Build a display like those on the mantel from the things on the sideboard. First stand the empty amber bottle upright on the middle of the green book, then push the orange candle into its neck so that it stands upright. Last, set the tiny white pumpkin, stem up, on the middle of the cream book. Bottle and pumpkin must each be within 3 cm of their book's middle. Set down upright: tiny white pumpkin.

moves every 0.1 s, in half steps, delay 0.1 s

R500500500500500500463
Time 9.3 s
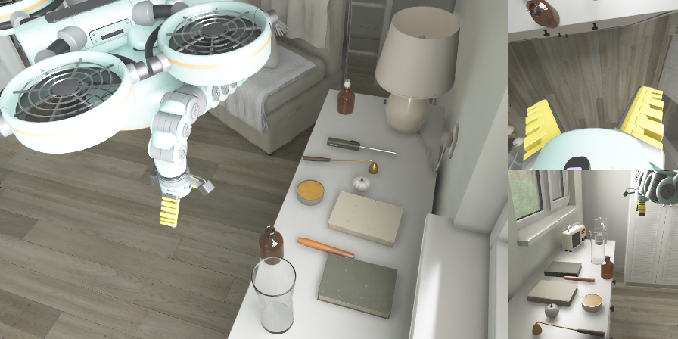C546 R440703424497600499470498405087e457651462

R504502499498502500500
R510508500498506498500
R525518501495512495500
R539528502491518494500
R546532503489520494500
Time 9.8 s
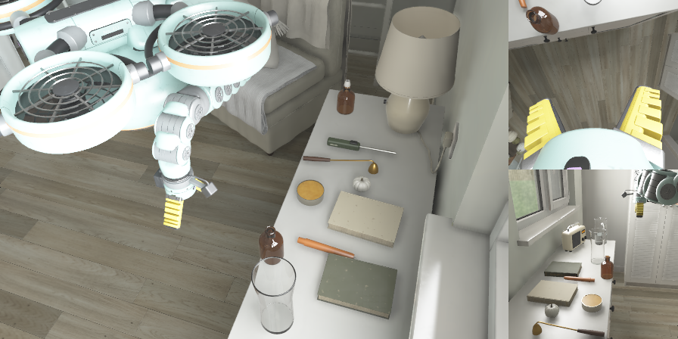C546 R444706424499600496464496407082e458652463

R541530502489520494500
R535528501491520494500
R535526499491520494500
R525516493489518494500
R520512496491514496500
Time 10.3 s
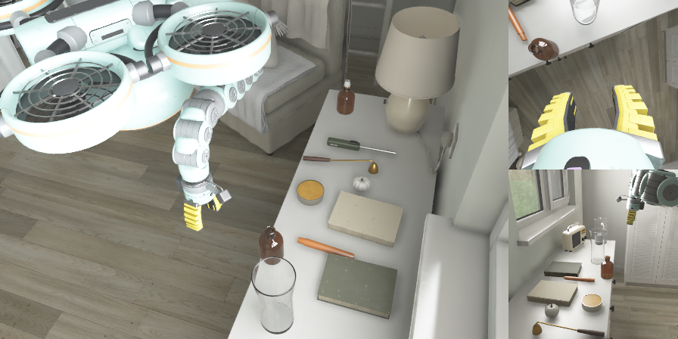C546 R454713424503599487447490416052e466657469

R521516504
R522520510498504498500e442620516
R524516509498504498500e434590516
R529528510499504496500e440564517
R535548519501504496500e459562517
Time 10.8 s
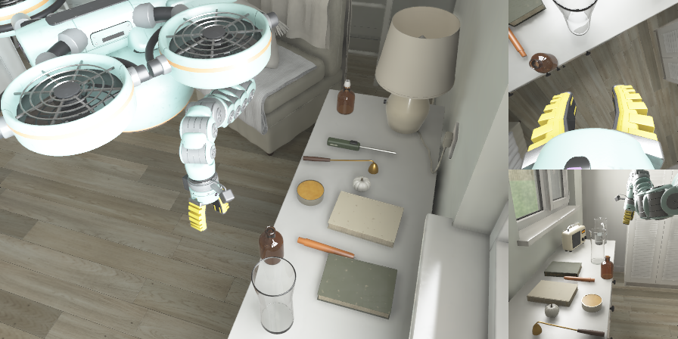C546 R456712422503598480439486422052e463670471

R532542516496508493500e465550519
R540534508489514488500e462546522
R547548521488516484500e451556529
R544556536490508480500e442556537
R538556543491500477500e439556539
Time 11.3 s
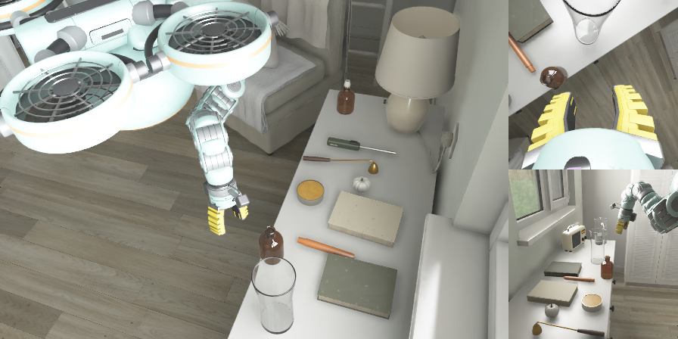C546 R468725427509596473431487429051e452685477

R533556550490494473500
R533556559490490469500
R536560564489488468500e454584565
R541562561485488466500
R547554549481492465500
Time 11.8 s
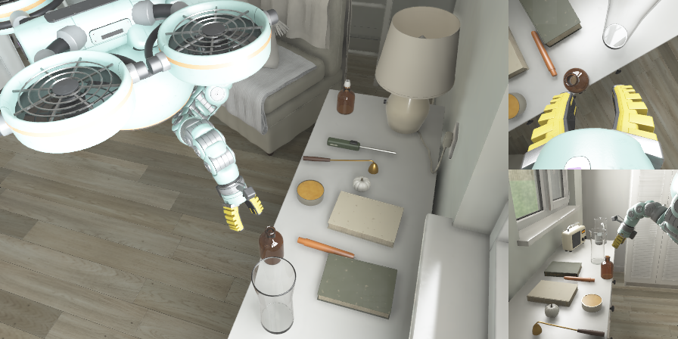C546 R477740441533588466434496425052e438701490

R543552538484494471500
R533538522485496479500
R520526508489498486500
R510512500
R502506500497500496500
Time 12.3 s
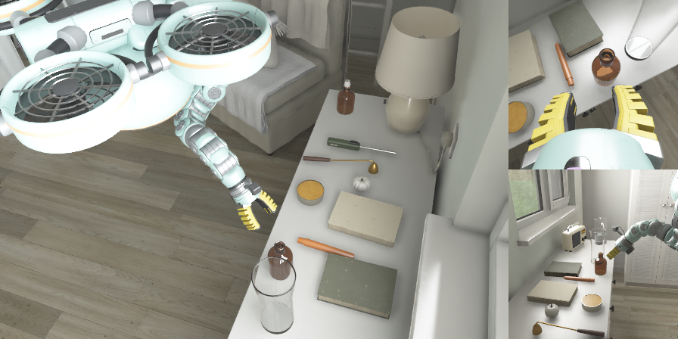C546 R486750448551575458436500423051e436715504

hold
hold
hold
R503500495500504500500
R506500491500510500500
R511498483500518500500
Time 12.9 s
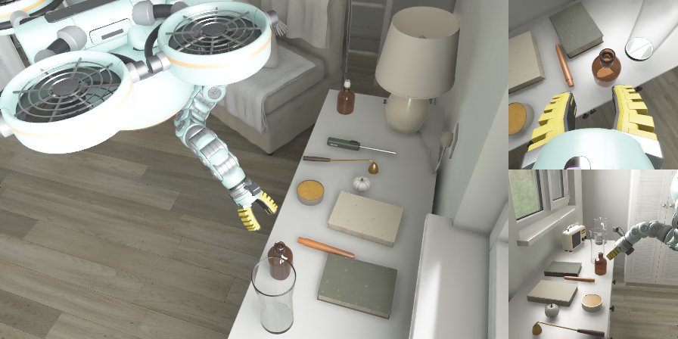C546 R486750448551574457435500424052e436716504

R514496477500526500500
R518496470500534500500
R522496467500540500500
R521498465500542500500
R521498465500540500500
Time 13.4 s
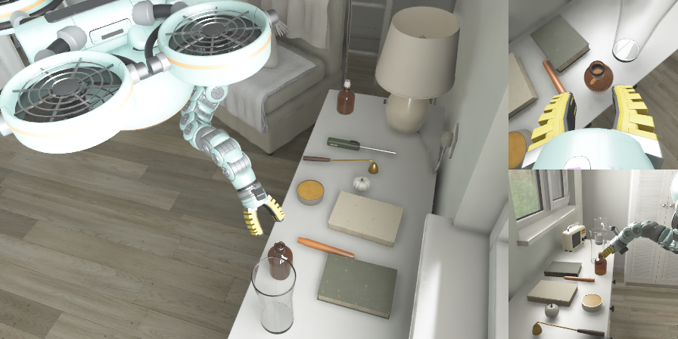C546 R490750441539574446419500442052e443716501

R519506461500534500500
R519516461500526500495
R517528462500516500500
R513534467500508500500
R509532474
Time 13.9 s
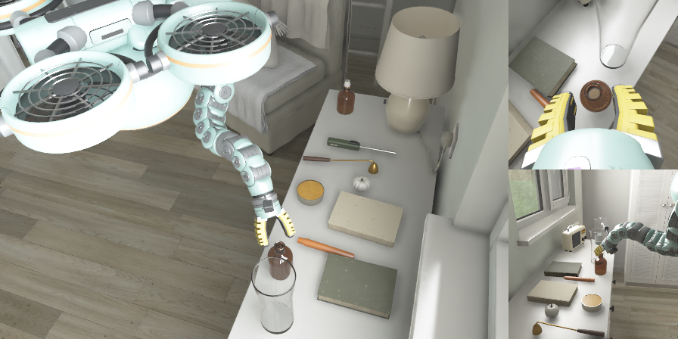C546 R495753432524574437406501465052e457718496

R506524480498500500460
R503514487498500502460
R501510494500500502460
R501504496500500500464
hold
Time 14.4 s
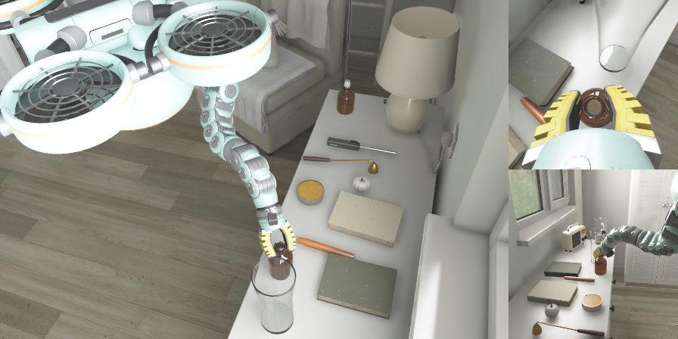C546 R497758427522574437406500466028e462719494

hold
hold
R500494500
R502486500500498500500
R510470498500494500500
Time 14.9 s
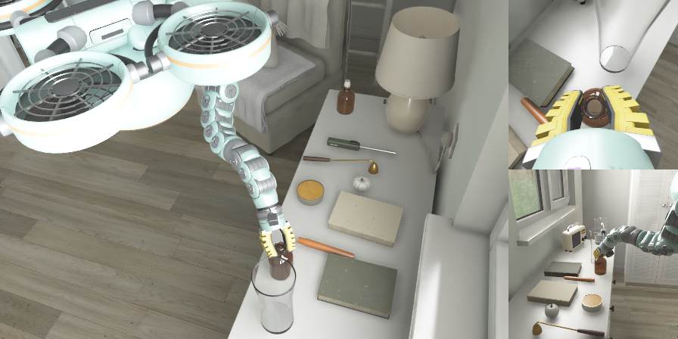C546 R497758427523574437406500466025e462719494

R519456494500492500500
R534444489500490500500
R548440486500490500500
R568438482500488498500
R579444479500488500500
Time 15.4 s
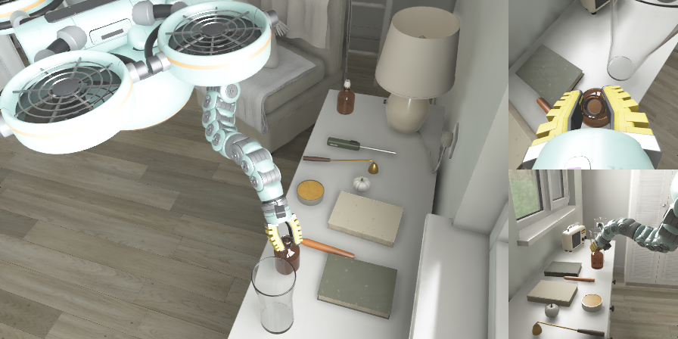C546 R503747425527574439408500460025e465714490

R587446476500488500500
R591446475498488500500
R591446475500490500500
R591444475500490500500
R591444475500488498500
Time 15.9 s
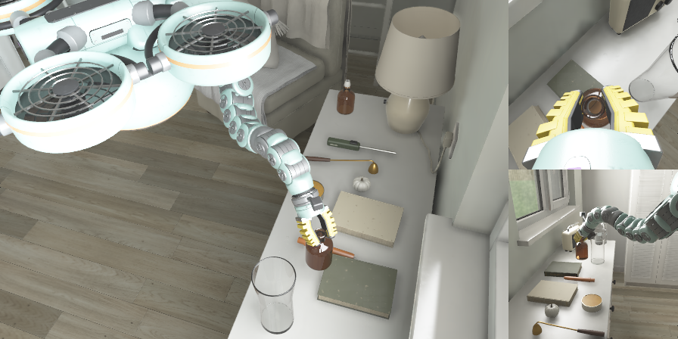C546 R525734419533575442413500450025e485702482

R587448478498488500500e582428483
R578454480498490500500e571428479
R566460482500492500500e552426477
R544470485500496500500e534434479
R525478491e522448487
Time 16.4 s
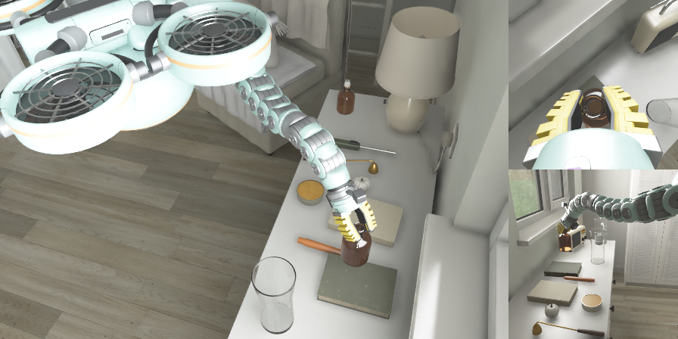C546 R546723414538575446418500442025e505683477

R509490496500498500500
hold
hold
R500498498
hold
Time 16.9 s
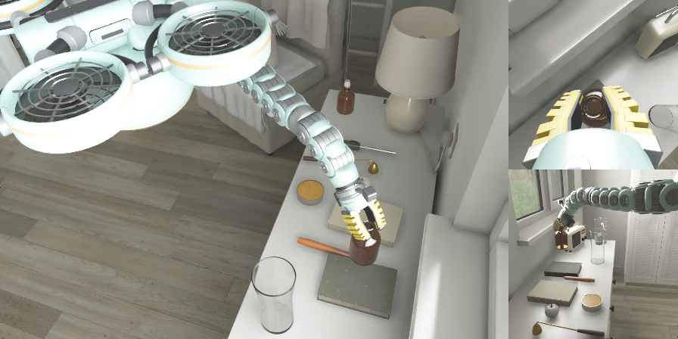C546 R551720413540575447420500440025e508676475

hold
hold
R502496498
hold
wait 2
R498502500
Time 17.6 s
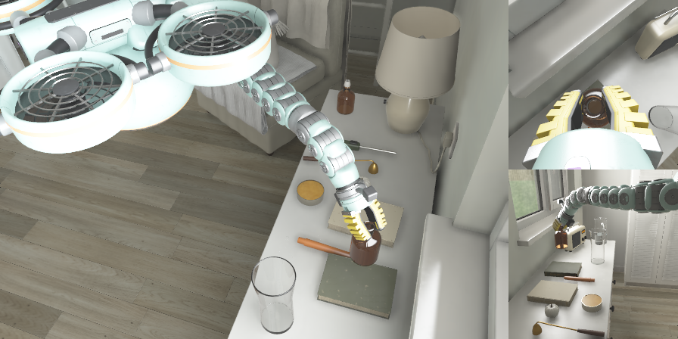C546 R551719412540574446420500441025e508675475

R500508500e500510500
R500520500e500522502
R500532500e500538502
R500546500e500548500
R502556500e500550500
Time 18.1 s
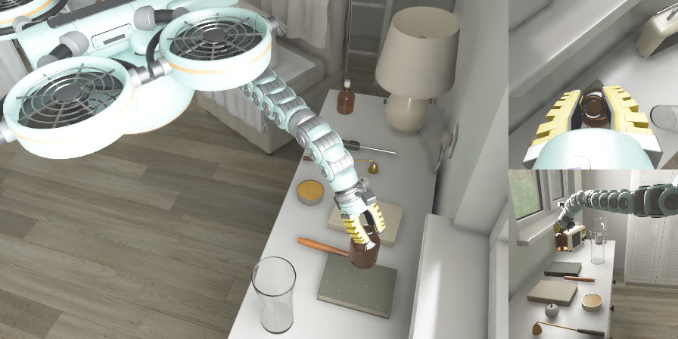C546 R550724412540575446420500441025e508679475

R502556500e500548500
R500552500e500548500
R498548500e500548500
R500544500e500546500
R500544500e500546500
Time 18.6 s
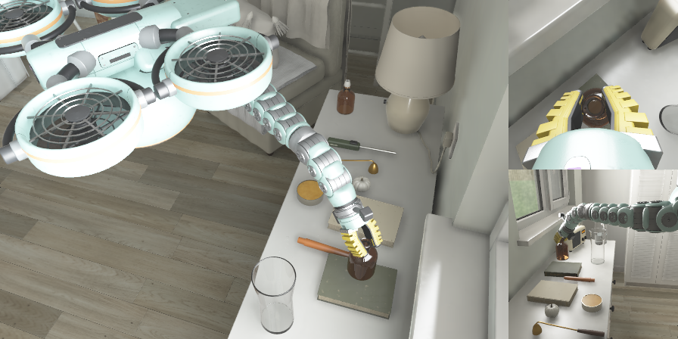C546 R551738412540574446420500441025e508692475

R500544500e500546500
R500542500e500542500
R502530500e500542502
R502516498e498530500
Re498512500
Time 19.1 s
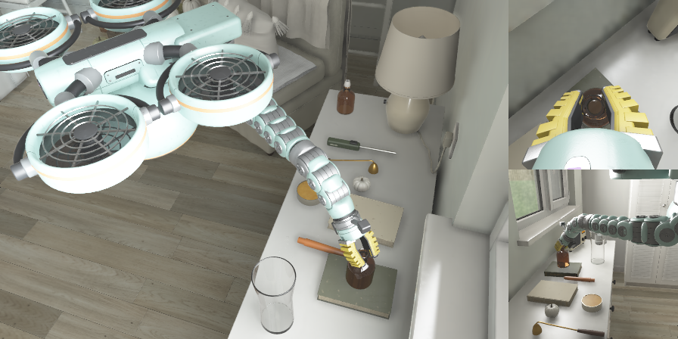C546 R551749412540575446420500441025e508704475

hold
R502496500
hold
hold
hold
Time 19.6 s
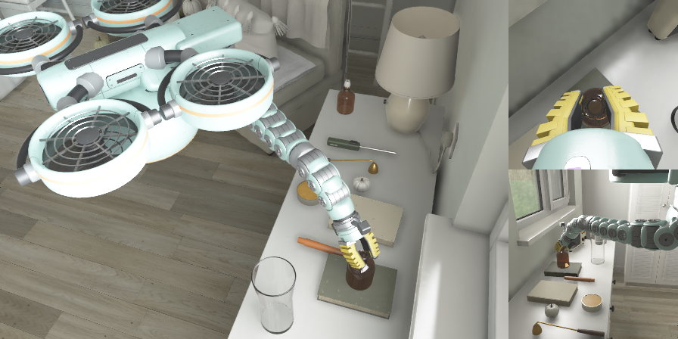C546 R551749412540575446420500441025e508705475

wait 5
R500502500
R500504500
R500508500
R500508500
R500508500
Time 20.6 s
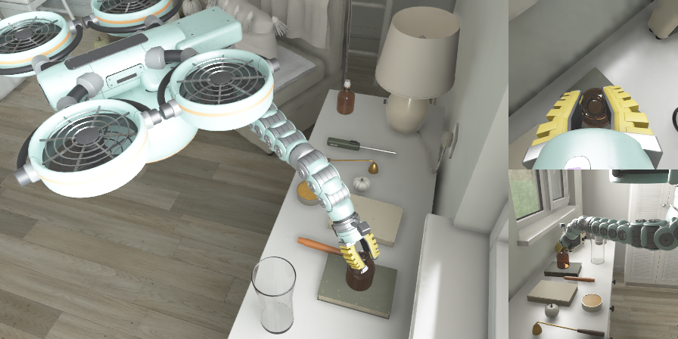C546 R551750412540574446420500441025e508706475

R500510500
R498512500
R498498500
hold
hold
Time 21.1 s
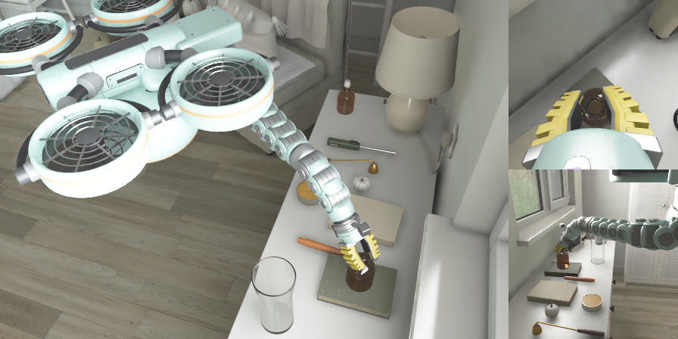C546 R551751412540574446420500440025e508706475

hold
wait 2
R500500500
R500502500500500500525
hold
hold
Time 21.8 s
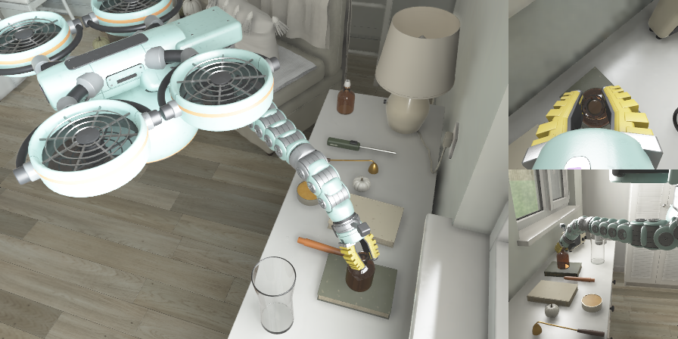C546 R551751412540574446420500441025e508705475

hold
R500502500
hold
hold
hold
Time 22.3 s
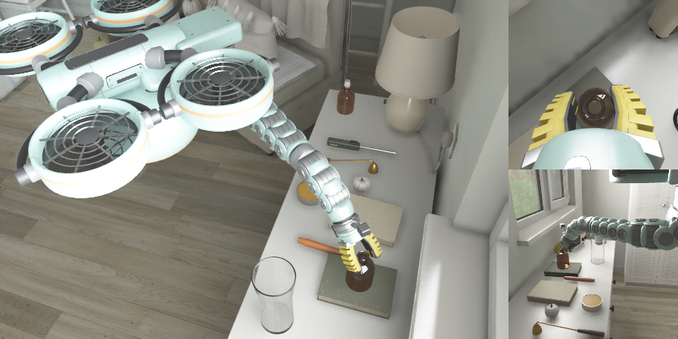C546 R551751412540574446420500441048e508705474

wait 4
R500500502
hold
R500502502
hold
hold
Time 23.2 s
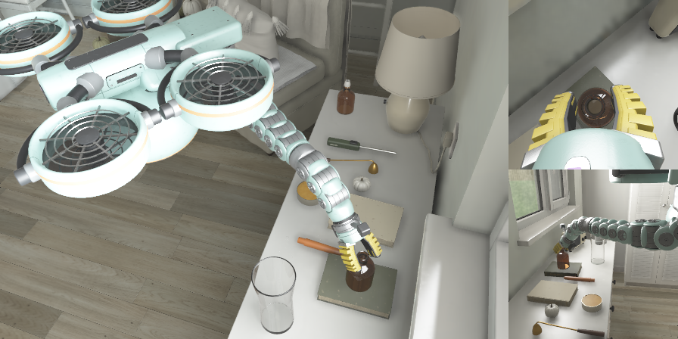C546 R551751412540574446420500441048e508706475

R497494505
R490488512
R483484524503498504500e488534519
R474488534506494507494e481528518
R471498545509488514500
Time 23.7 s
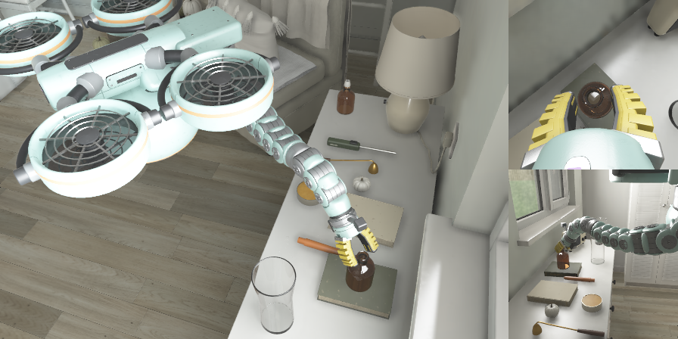C546 R548749416539576448420500440048e506712477

R464514550514482519500
R460530555519480523500
R458538554522478526500
R458544554522476528500
R458544554524476528500
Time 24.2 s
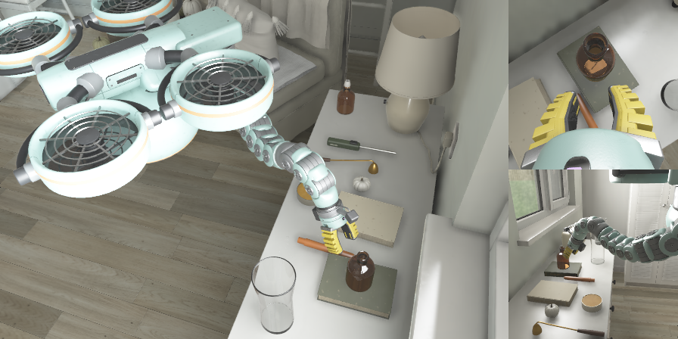C546 R538754429531588465432495427044e499718480

R458544554524476528500
R458544554522476528500
R460546553522476528500
R462546551522478526500
R472540541521480524500
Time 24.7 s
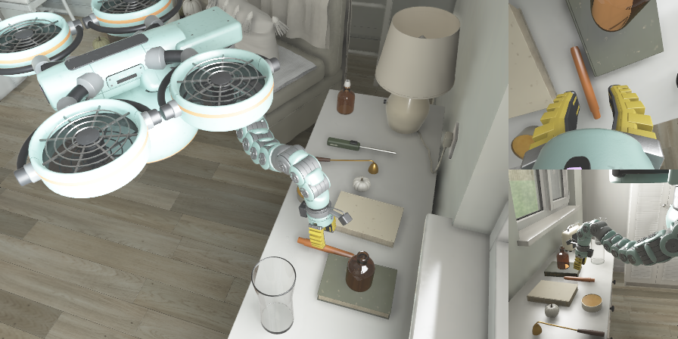C546 R528765443513598487449496414044e496722481

R477534529519482521500e520490506
R489524515511488514500e526484505
R495514505506494509500
R498506502503496505500
hold
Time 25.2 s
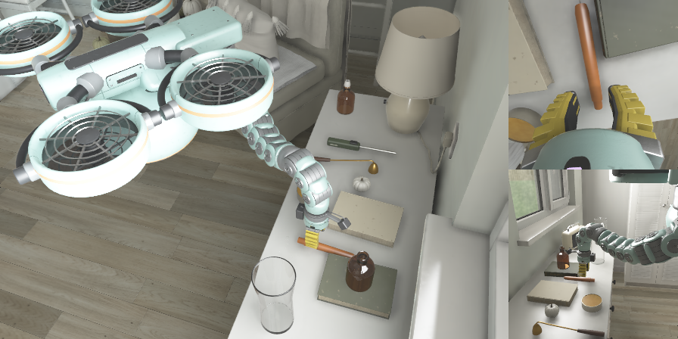C546 R524772448501600499460500409044e500721482

R500500500
hold
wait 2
R500510498500500500494
R498520498e507500503
R495534497500502500500e507502505
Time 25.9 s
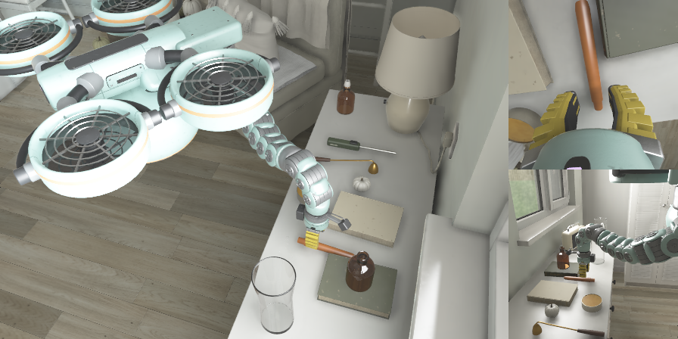C546 R523774448500600500461500408044e501721482

R496542499e505508505
R497540495
R498534498500500500461
R499522496
R498516502
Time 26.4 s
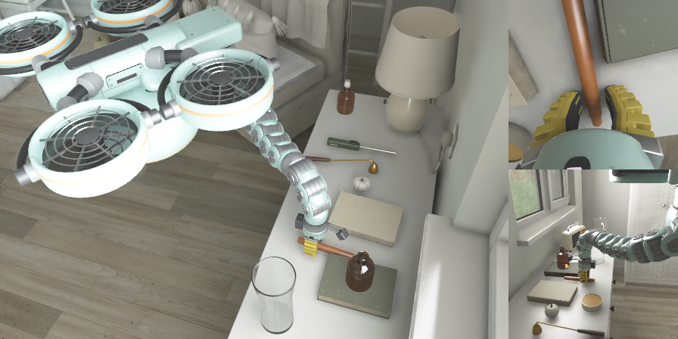C546 R522783448500600500460500408032e503722483

hold
hold
hold
hold
hold
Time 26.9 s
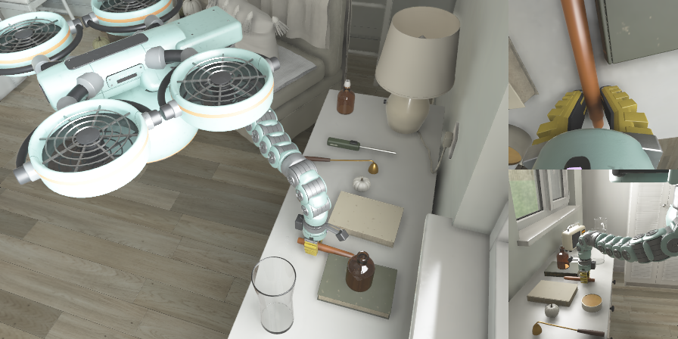C546 R522784448500600500460500408019e503723483

hold
R500498500
R500486500
R500468500497502496500
R504456499497502495500e489486506
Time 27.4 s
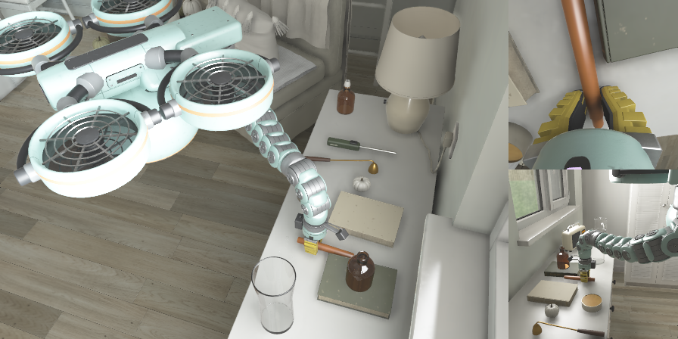C546 R522782448500600500460500409018e503722483

R507450494492502489500e484484510
R513452493488504484500
R514462491483506479500
R518472488480508473500e444518504
R520476488477508470500e434530495
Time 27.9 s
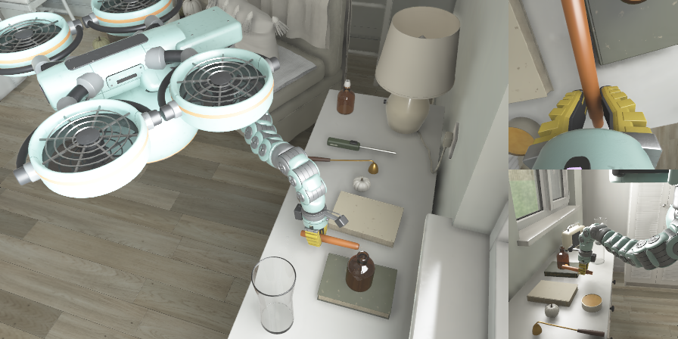C546 R525771446511599491456496410018e497721485

R520478490477508470500e436534495
R520480490477508468500e441528502
R522480487477508468500
R519478484477508470500
R519474484477508468500
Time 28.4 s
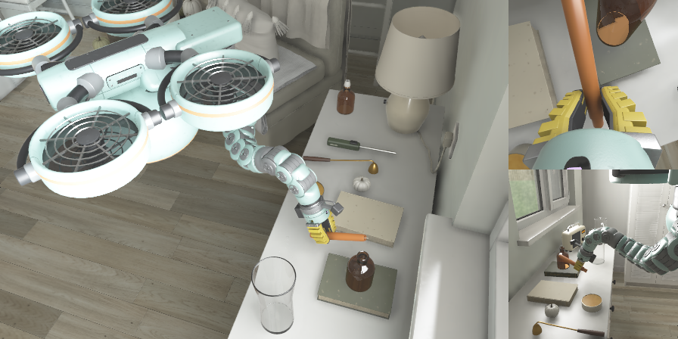C546 R530764442536587467447491416018e482727485

R518474480475512468500
R516476480475512470500
R518472480475512470500
R518474478477512470500
R517472476477512470500
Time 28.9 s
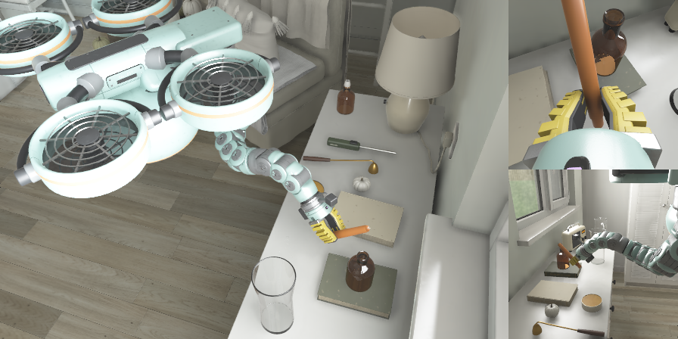C546 R535757437553566446436489424018e475731488

R519464472475512470500
R521454465475510470500
R524444458475510468500
R528430449475510468500
R531424444475510470500
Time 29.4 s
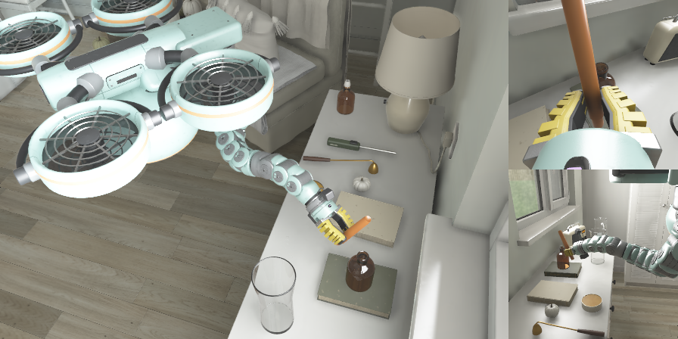C546 R541746428561537430427492432018e476734489

R531434442475510470500
R528452449475510470500
R522476461476510474500e552518504
R519496472481508479500e546518505
R513502483487504484500e532510506
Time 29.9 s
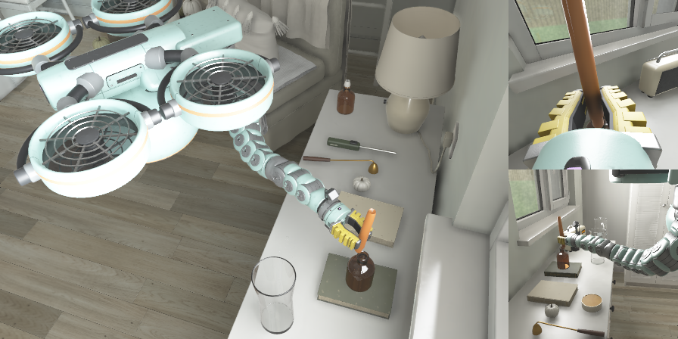C546 R547734416560506420420498440018e489735489

R506508491492502491500
R503502495
R502504498500502498500
hold
hold
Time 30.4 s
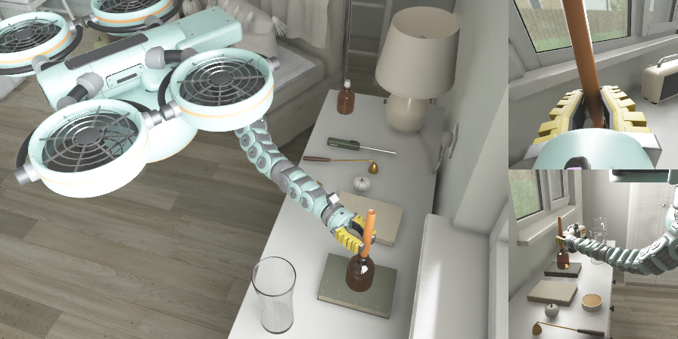C546 R549735415559499419419500441018e494736490

hold
hold
R500500500
R497500496
R495500495
R495502497
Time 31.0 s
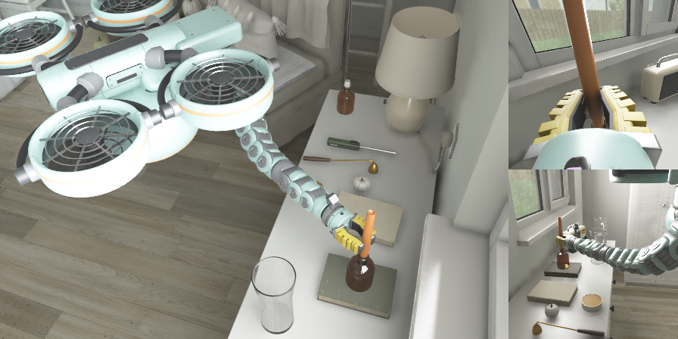C546 R549735414559498419419500441018e494736490

R498506498
R500508500
R500508500
R500510500
R500516500
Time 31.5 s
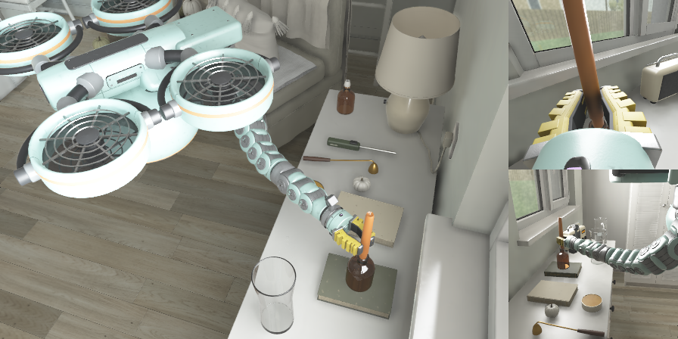C546 R548736414559498419419500441018e493737489

R500520500
R498526500
R498530500
R496536503
R496540503
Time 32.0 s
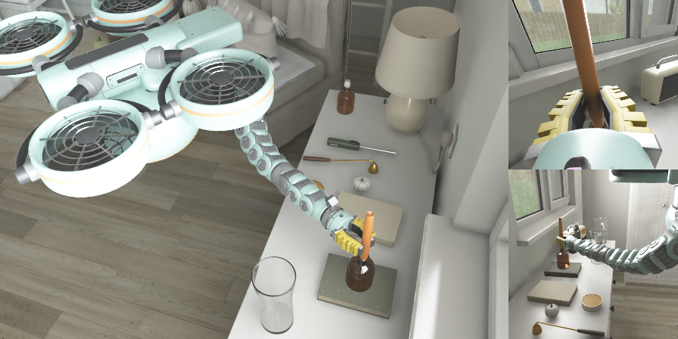C546 R549736413559496419419500441019e494738489

R496502501500500500500
R496504503504500501500
hold
hold
hold
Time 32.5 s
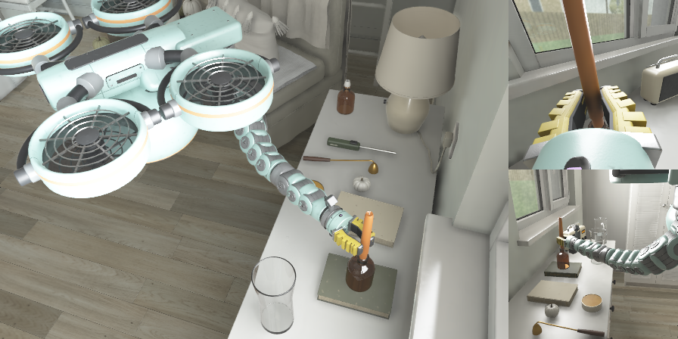C546 R548736414559496420419500441018e493738489

hold
R498502500502500502500
R498502502
R498500502502500502500
R500502502
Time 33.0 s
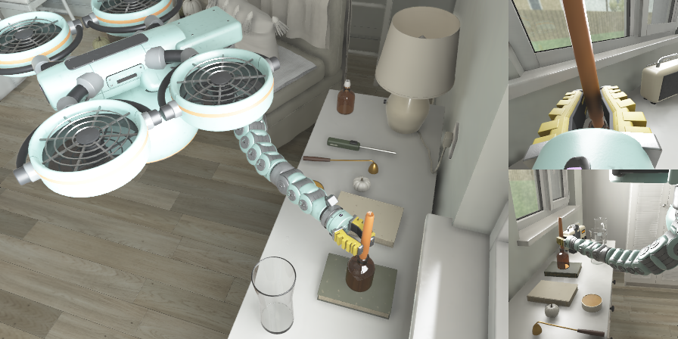C546 R548736414559498420419500441018e493738489

R503502504
hold
R503504504
R500502500
R500506500
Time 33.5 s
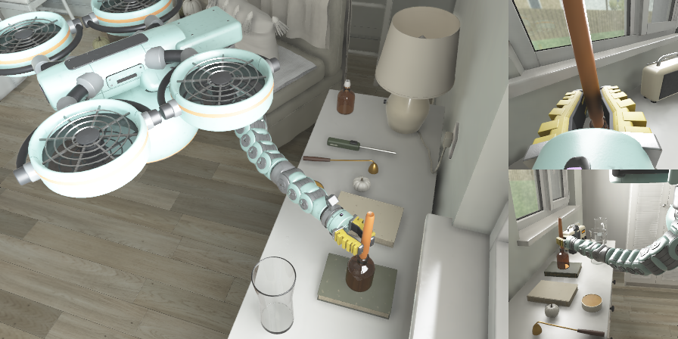C546 R549736414559498419419500441018e494737490

R500510500
R500514500
R500514502
R500516502
R500518502
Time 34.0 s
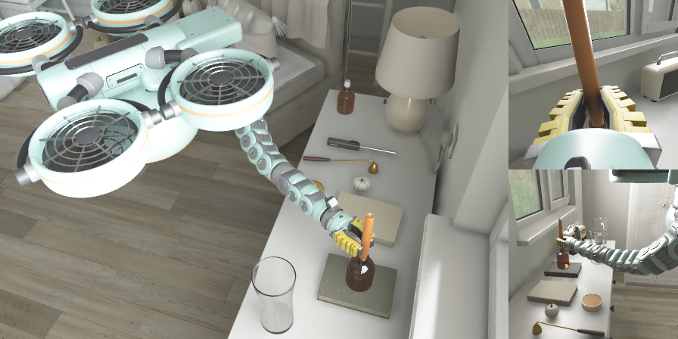C546 R549738414559498419419500441018e494738490

R500520500
R500518500
R500518500
R500518500
R500520500
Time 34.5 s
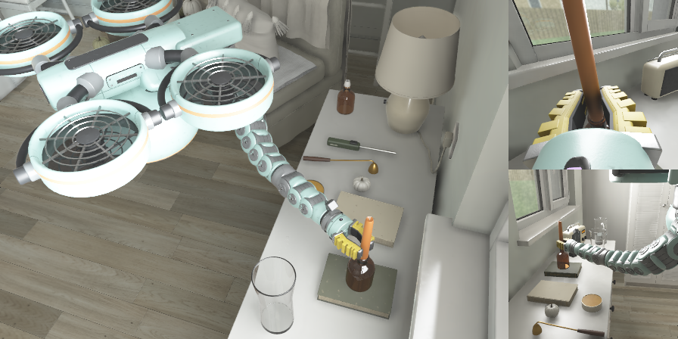C546 R549741414559498419419500441018e494739490

R498522500
R498526502
R498530502
R498536500
R496540501
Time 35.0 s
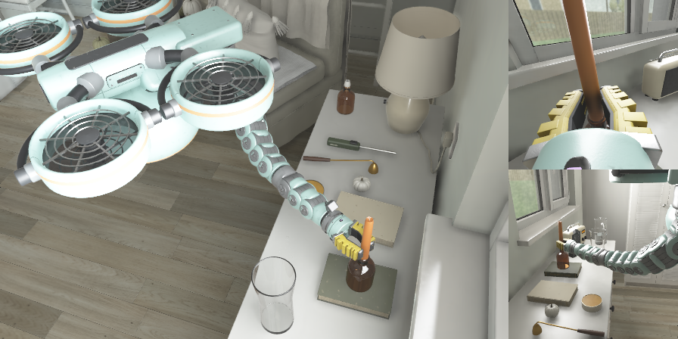C546 R549741414559496420420500440019e494740490

R496502503500500502500
R496502503503500504500
hold
hold
hold
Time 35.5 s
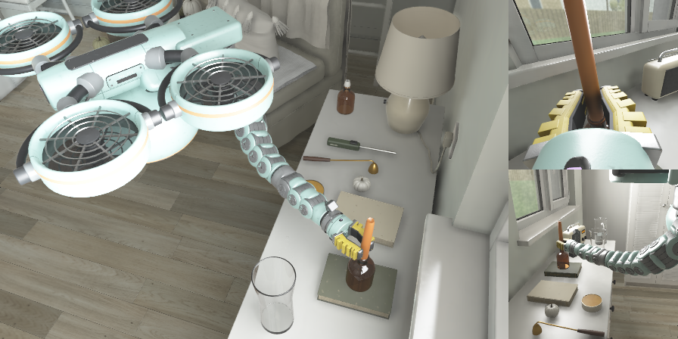C546 R549741414560497420420500440018e494740490

hold
R498502502502502502531
hold
hold
hold
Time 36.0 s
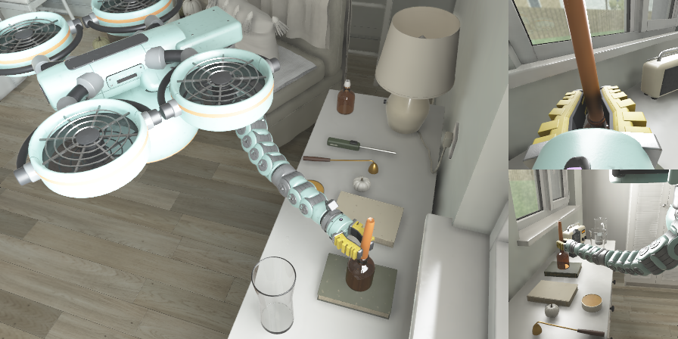C546 R549741414559498419419500441019e494739490

hold
hold
R502500500
hold
hold
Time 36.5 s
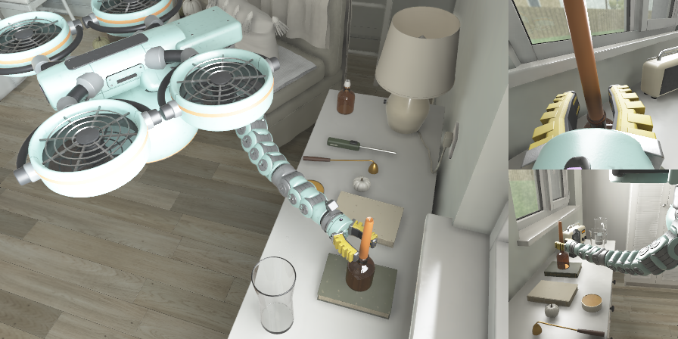C546 R549742414559499419419500441044e494739490

hold
R495506507
R491506516502498500500
R491506526505496503500
R499502533505494505536
R512502540510492508500
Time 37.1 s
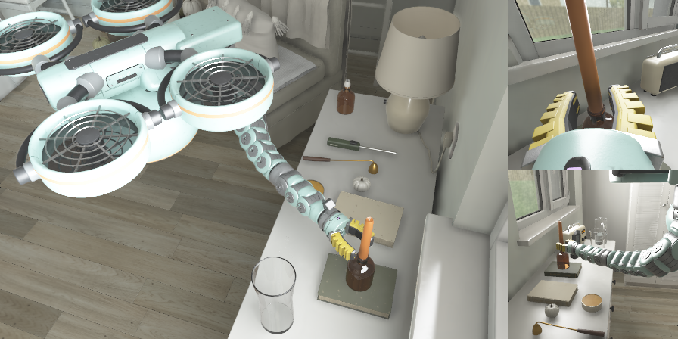C546 R547743417560500420420500440044e492739493

R525504544516488509500
R527510543519490510500
R523512540515494511500
R520510539515498511500
R515514544517500511500
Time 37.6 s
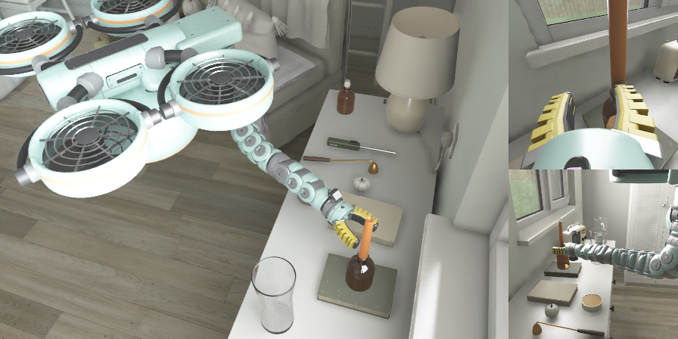C546 R552744428566514426425501434058e489735496

R513518563519502512500
R510522578519506514500
R505524585522508516500
R504526589522508516500e504510520
R505528595524510517500e521522530
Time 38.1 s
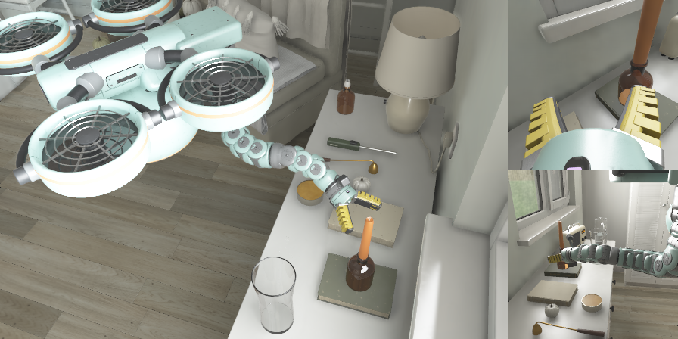C546 R555749444560533427422503437080e486734497

R509524602524510517500e535520540
R512524606526510517500
R510530606526510519500
R514530607526508519500e549496547
R516530607524506519500e551492549
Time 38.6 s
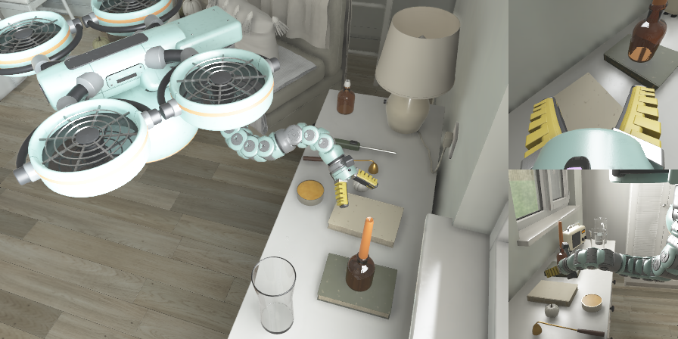C546 R557756470547556432417504445080e493738507

R519528609524506517500
R519528610526506517500
R518528607526506517500
R516530599524506517500
R515528583522506516500
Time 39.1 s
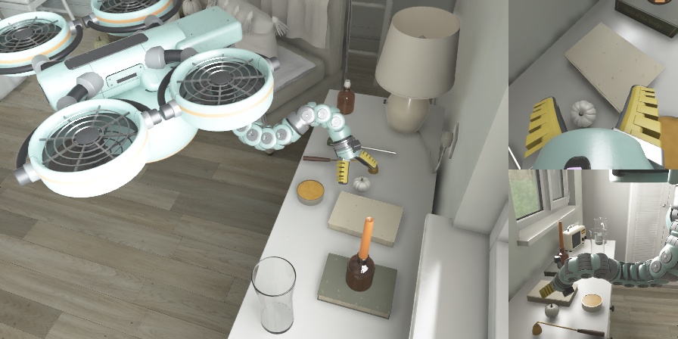C546 R561763498534576444413502451080e506737521

R513524563519504514500
R510520537514502509500
R506514517509502506500
R503508505
hold
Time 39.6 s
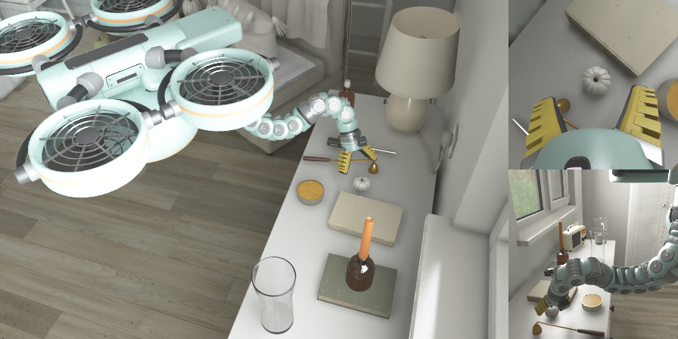C546 R564769512523586455411500454080e514736531

hold
hold
hold
R498506490
R498516480500500500493
R502534469
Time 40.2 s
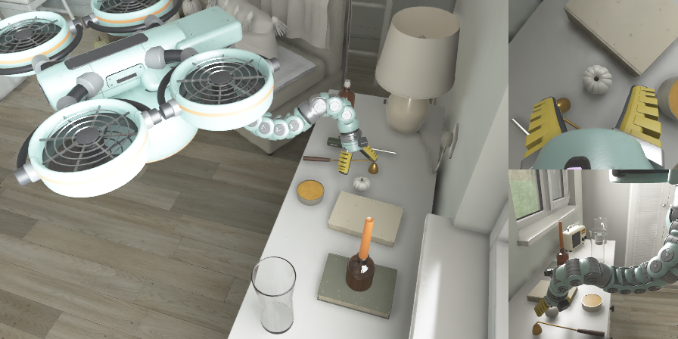C546 R564770512523587456411500454080e514736531

R505546466
R508546470
R509540476
R509528486500500498470
R505518493
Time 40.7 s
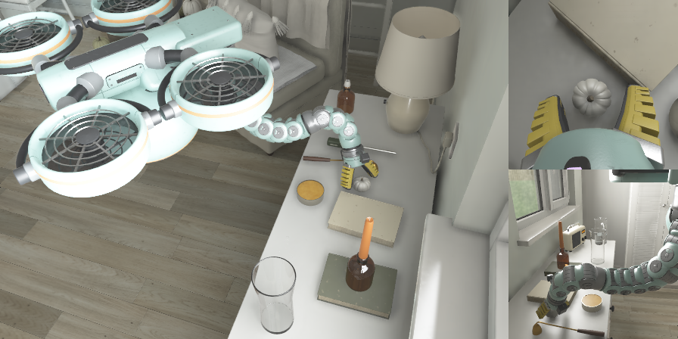C546 R565779504522587456411499454074e513739528

hold
hold
hold
hold
R502492498500496500500
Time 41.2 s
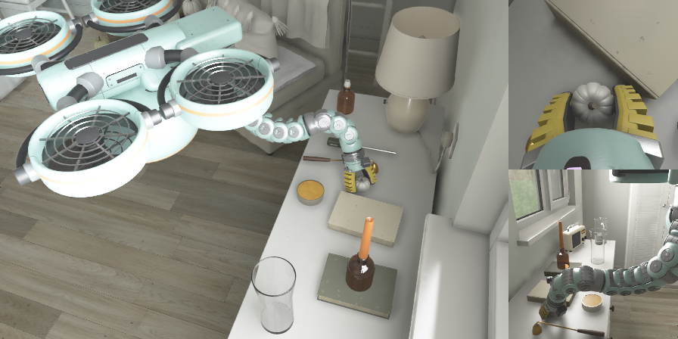C546 R566782503523587455411500455052e513740528

R501482494500492500500
R499466486500486500490
R499456474500482500500
R498454449500476500500
R497458429500472500500
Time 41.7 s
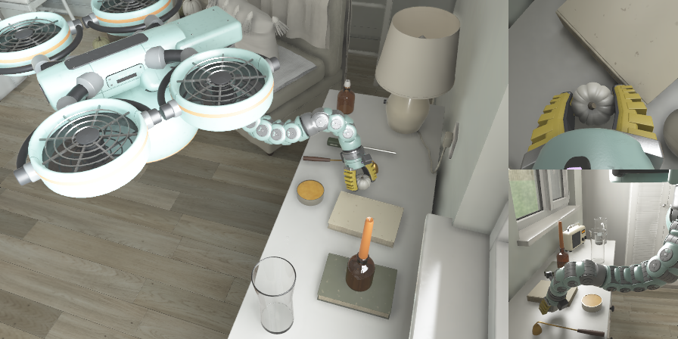C546 R566776500527587458415500447052e512738524

R495468407500470500500
R495478397500470500500
R494492401500472500500
R495502417500472498500
R498512441500474498500
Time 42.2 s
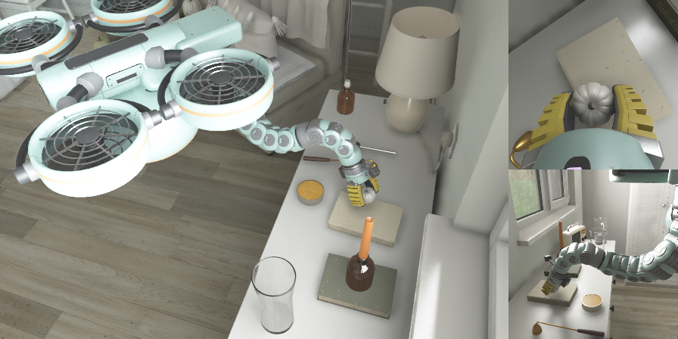C546 R565769478536587466432500427051e508732507

R500518461498478498500
R500518480498484500500
R500512492500490500500
R500506498500496500500
R500504500
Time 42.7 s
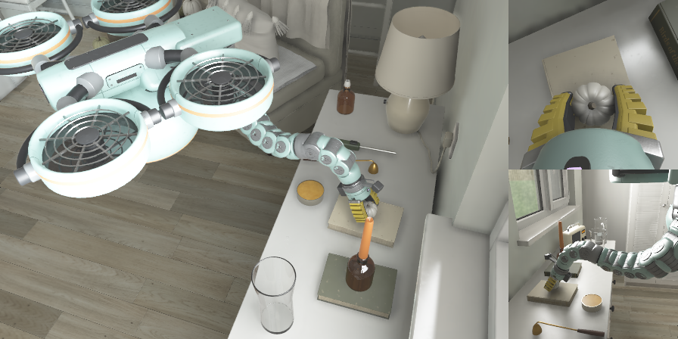C546 R564772468542587472445500417051e507732502

hold
hold
R500500500
R500504500
R500508500
R500510500
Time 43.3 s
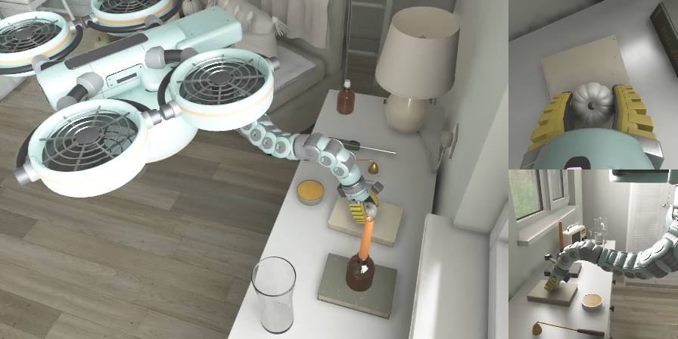C546 R564773468542587473445500416051e507732502

R500508500
R500508500
R500510502
R500500500
hold
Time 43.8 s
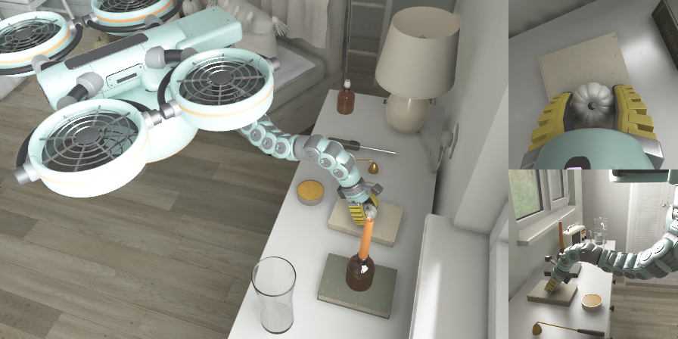C546 R564775468542586472445500416051e506733502

hold
hold
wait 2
R500500502500500500522
hold
hold
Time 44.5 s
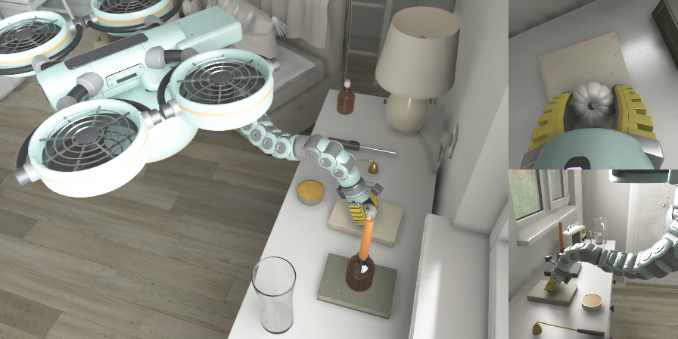C546 R564775468542587473445500416051e506733502

hold
hold
hold
R500498500
R496492501
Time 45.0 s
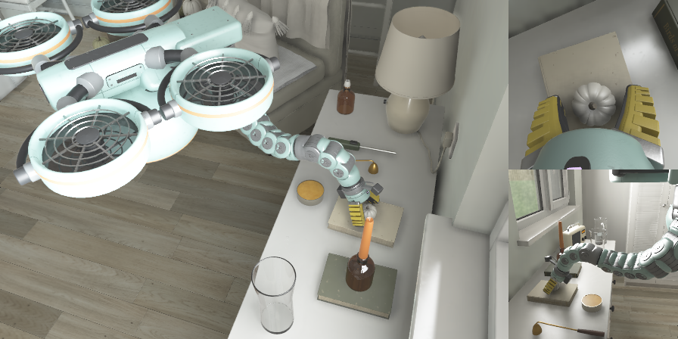C546 R564775468542587473445500416075e506733502

R491482504
R484470510
R479454515
R473438516
R471428516
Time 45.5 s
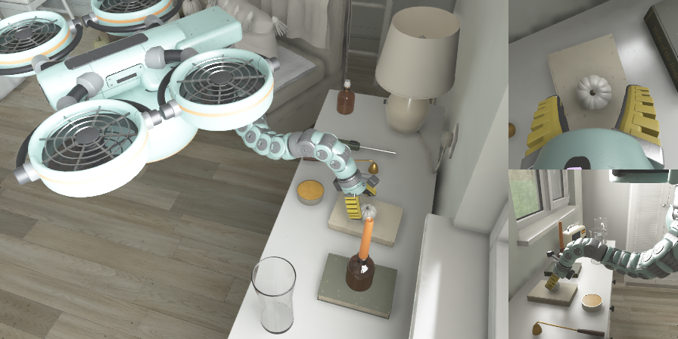C546 R561767470542586472445500416075e503732500

R473428516
R478436513
R486456509
R491474506
hold
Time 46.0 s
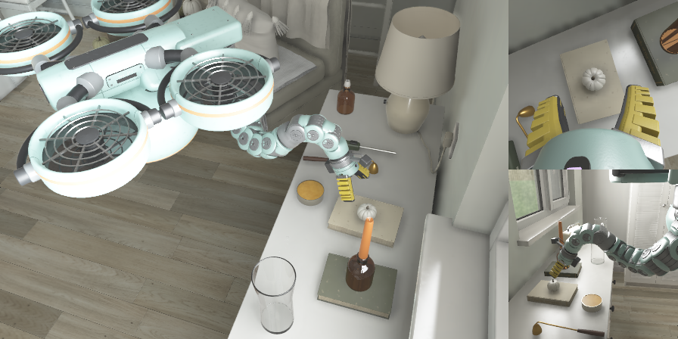C546 R555752474542586472445500416075e498725496

R498496500
hold
hold
hold
hold
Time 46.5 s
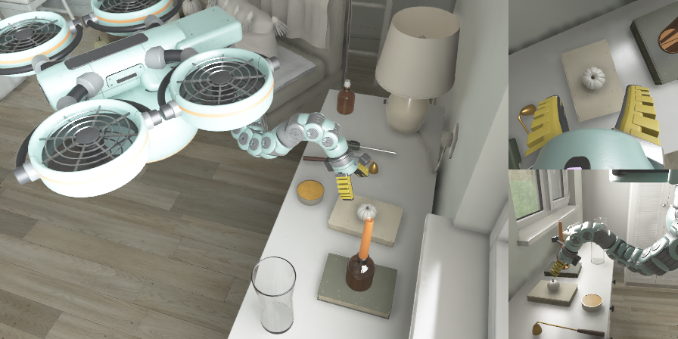C546 R555750474542587473445500416075e497724496

hold
hold
hold
hold
hold
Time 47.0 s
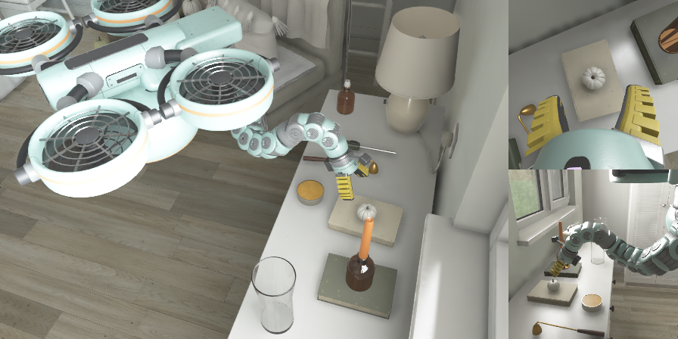C546 R555750474542587473445500416075e498724496

done
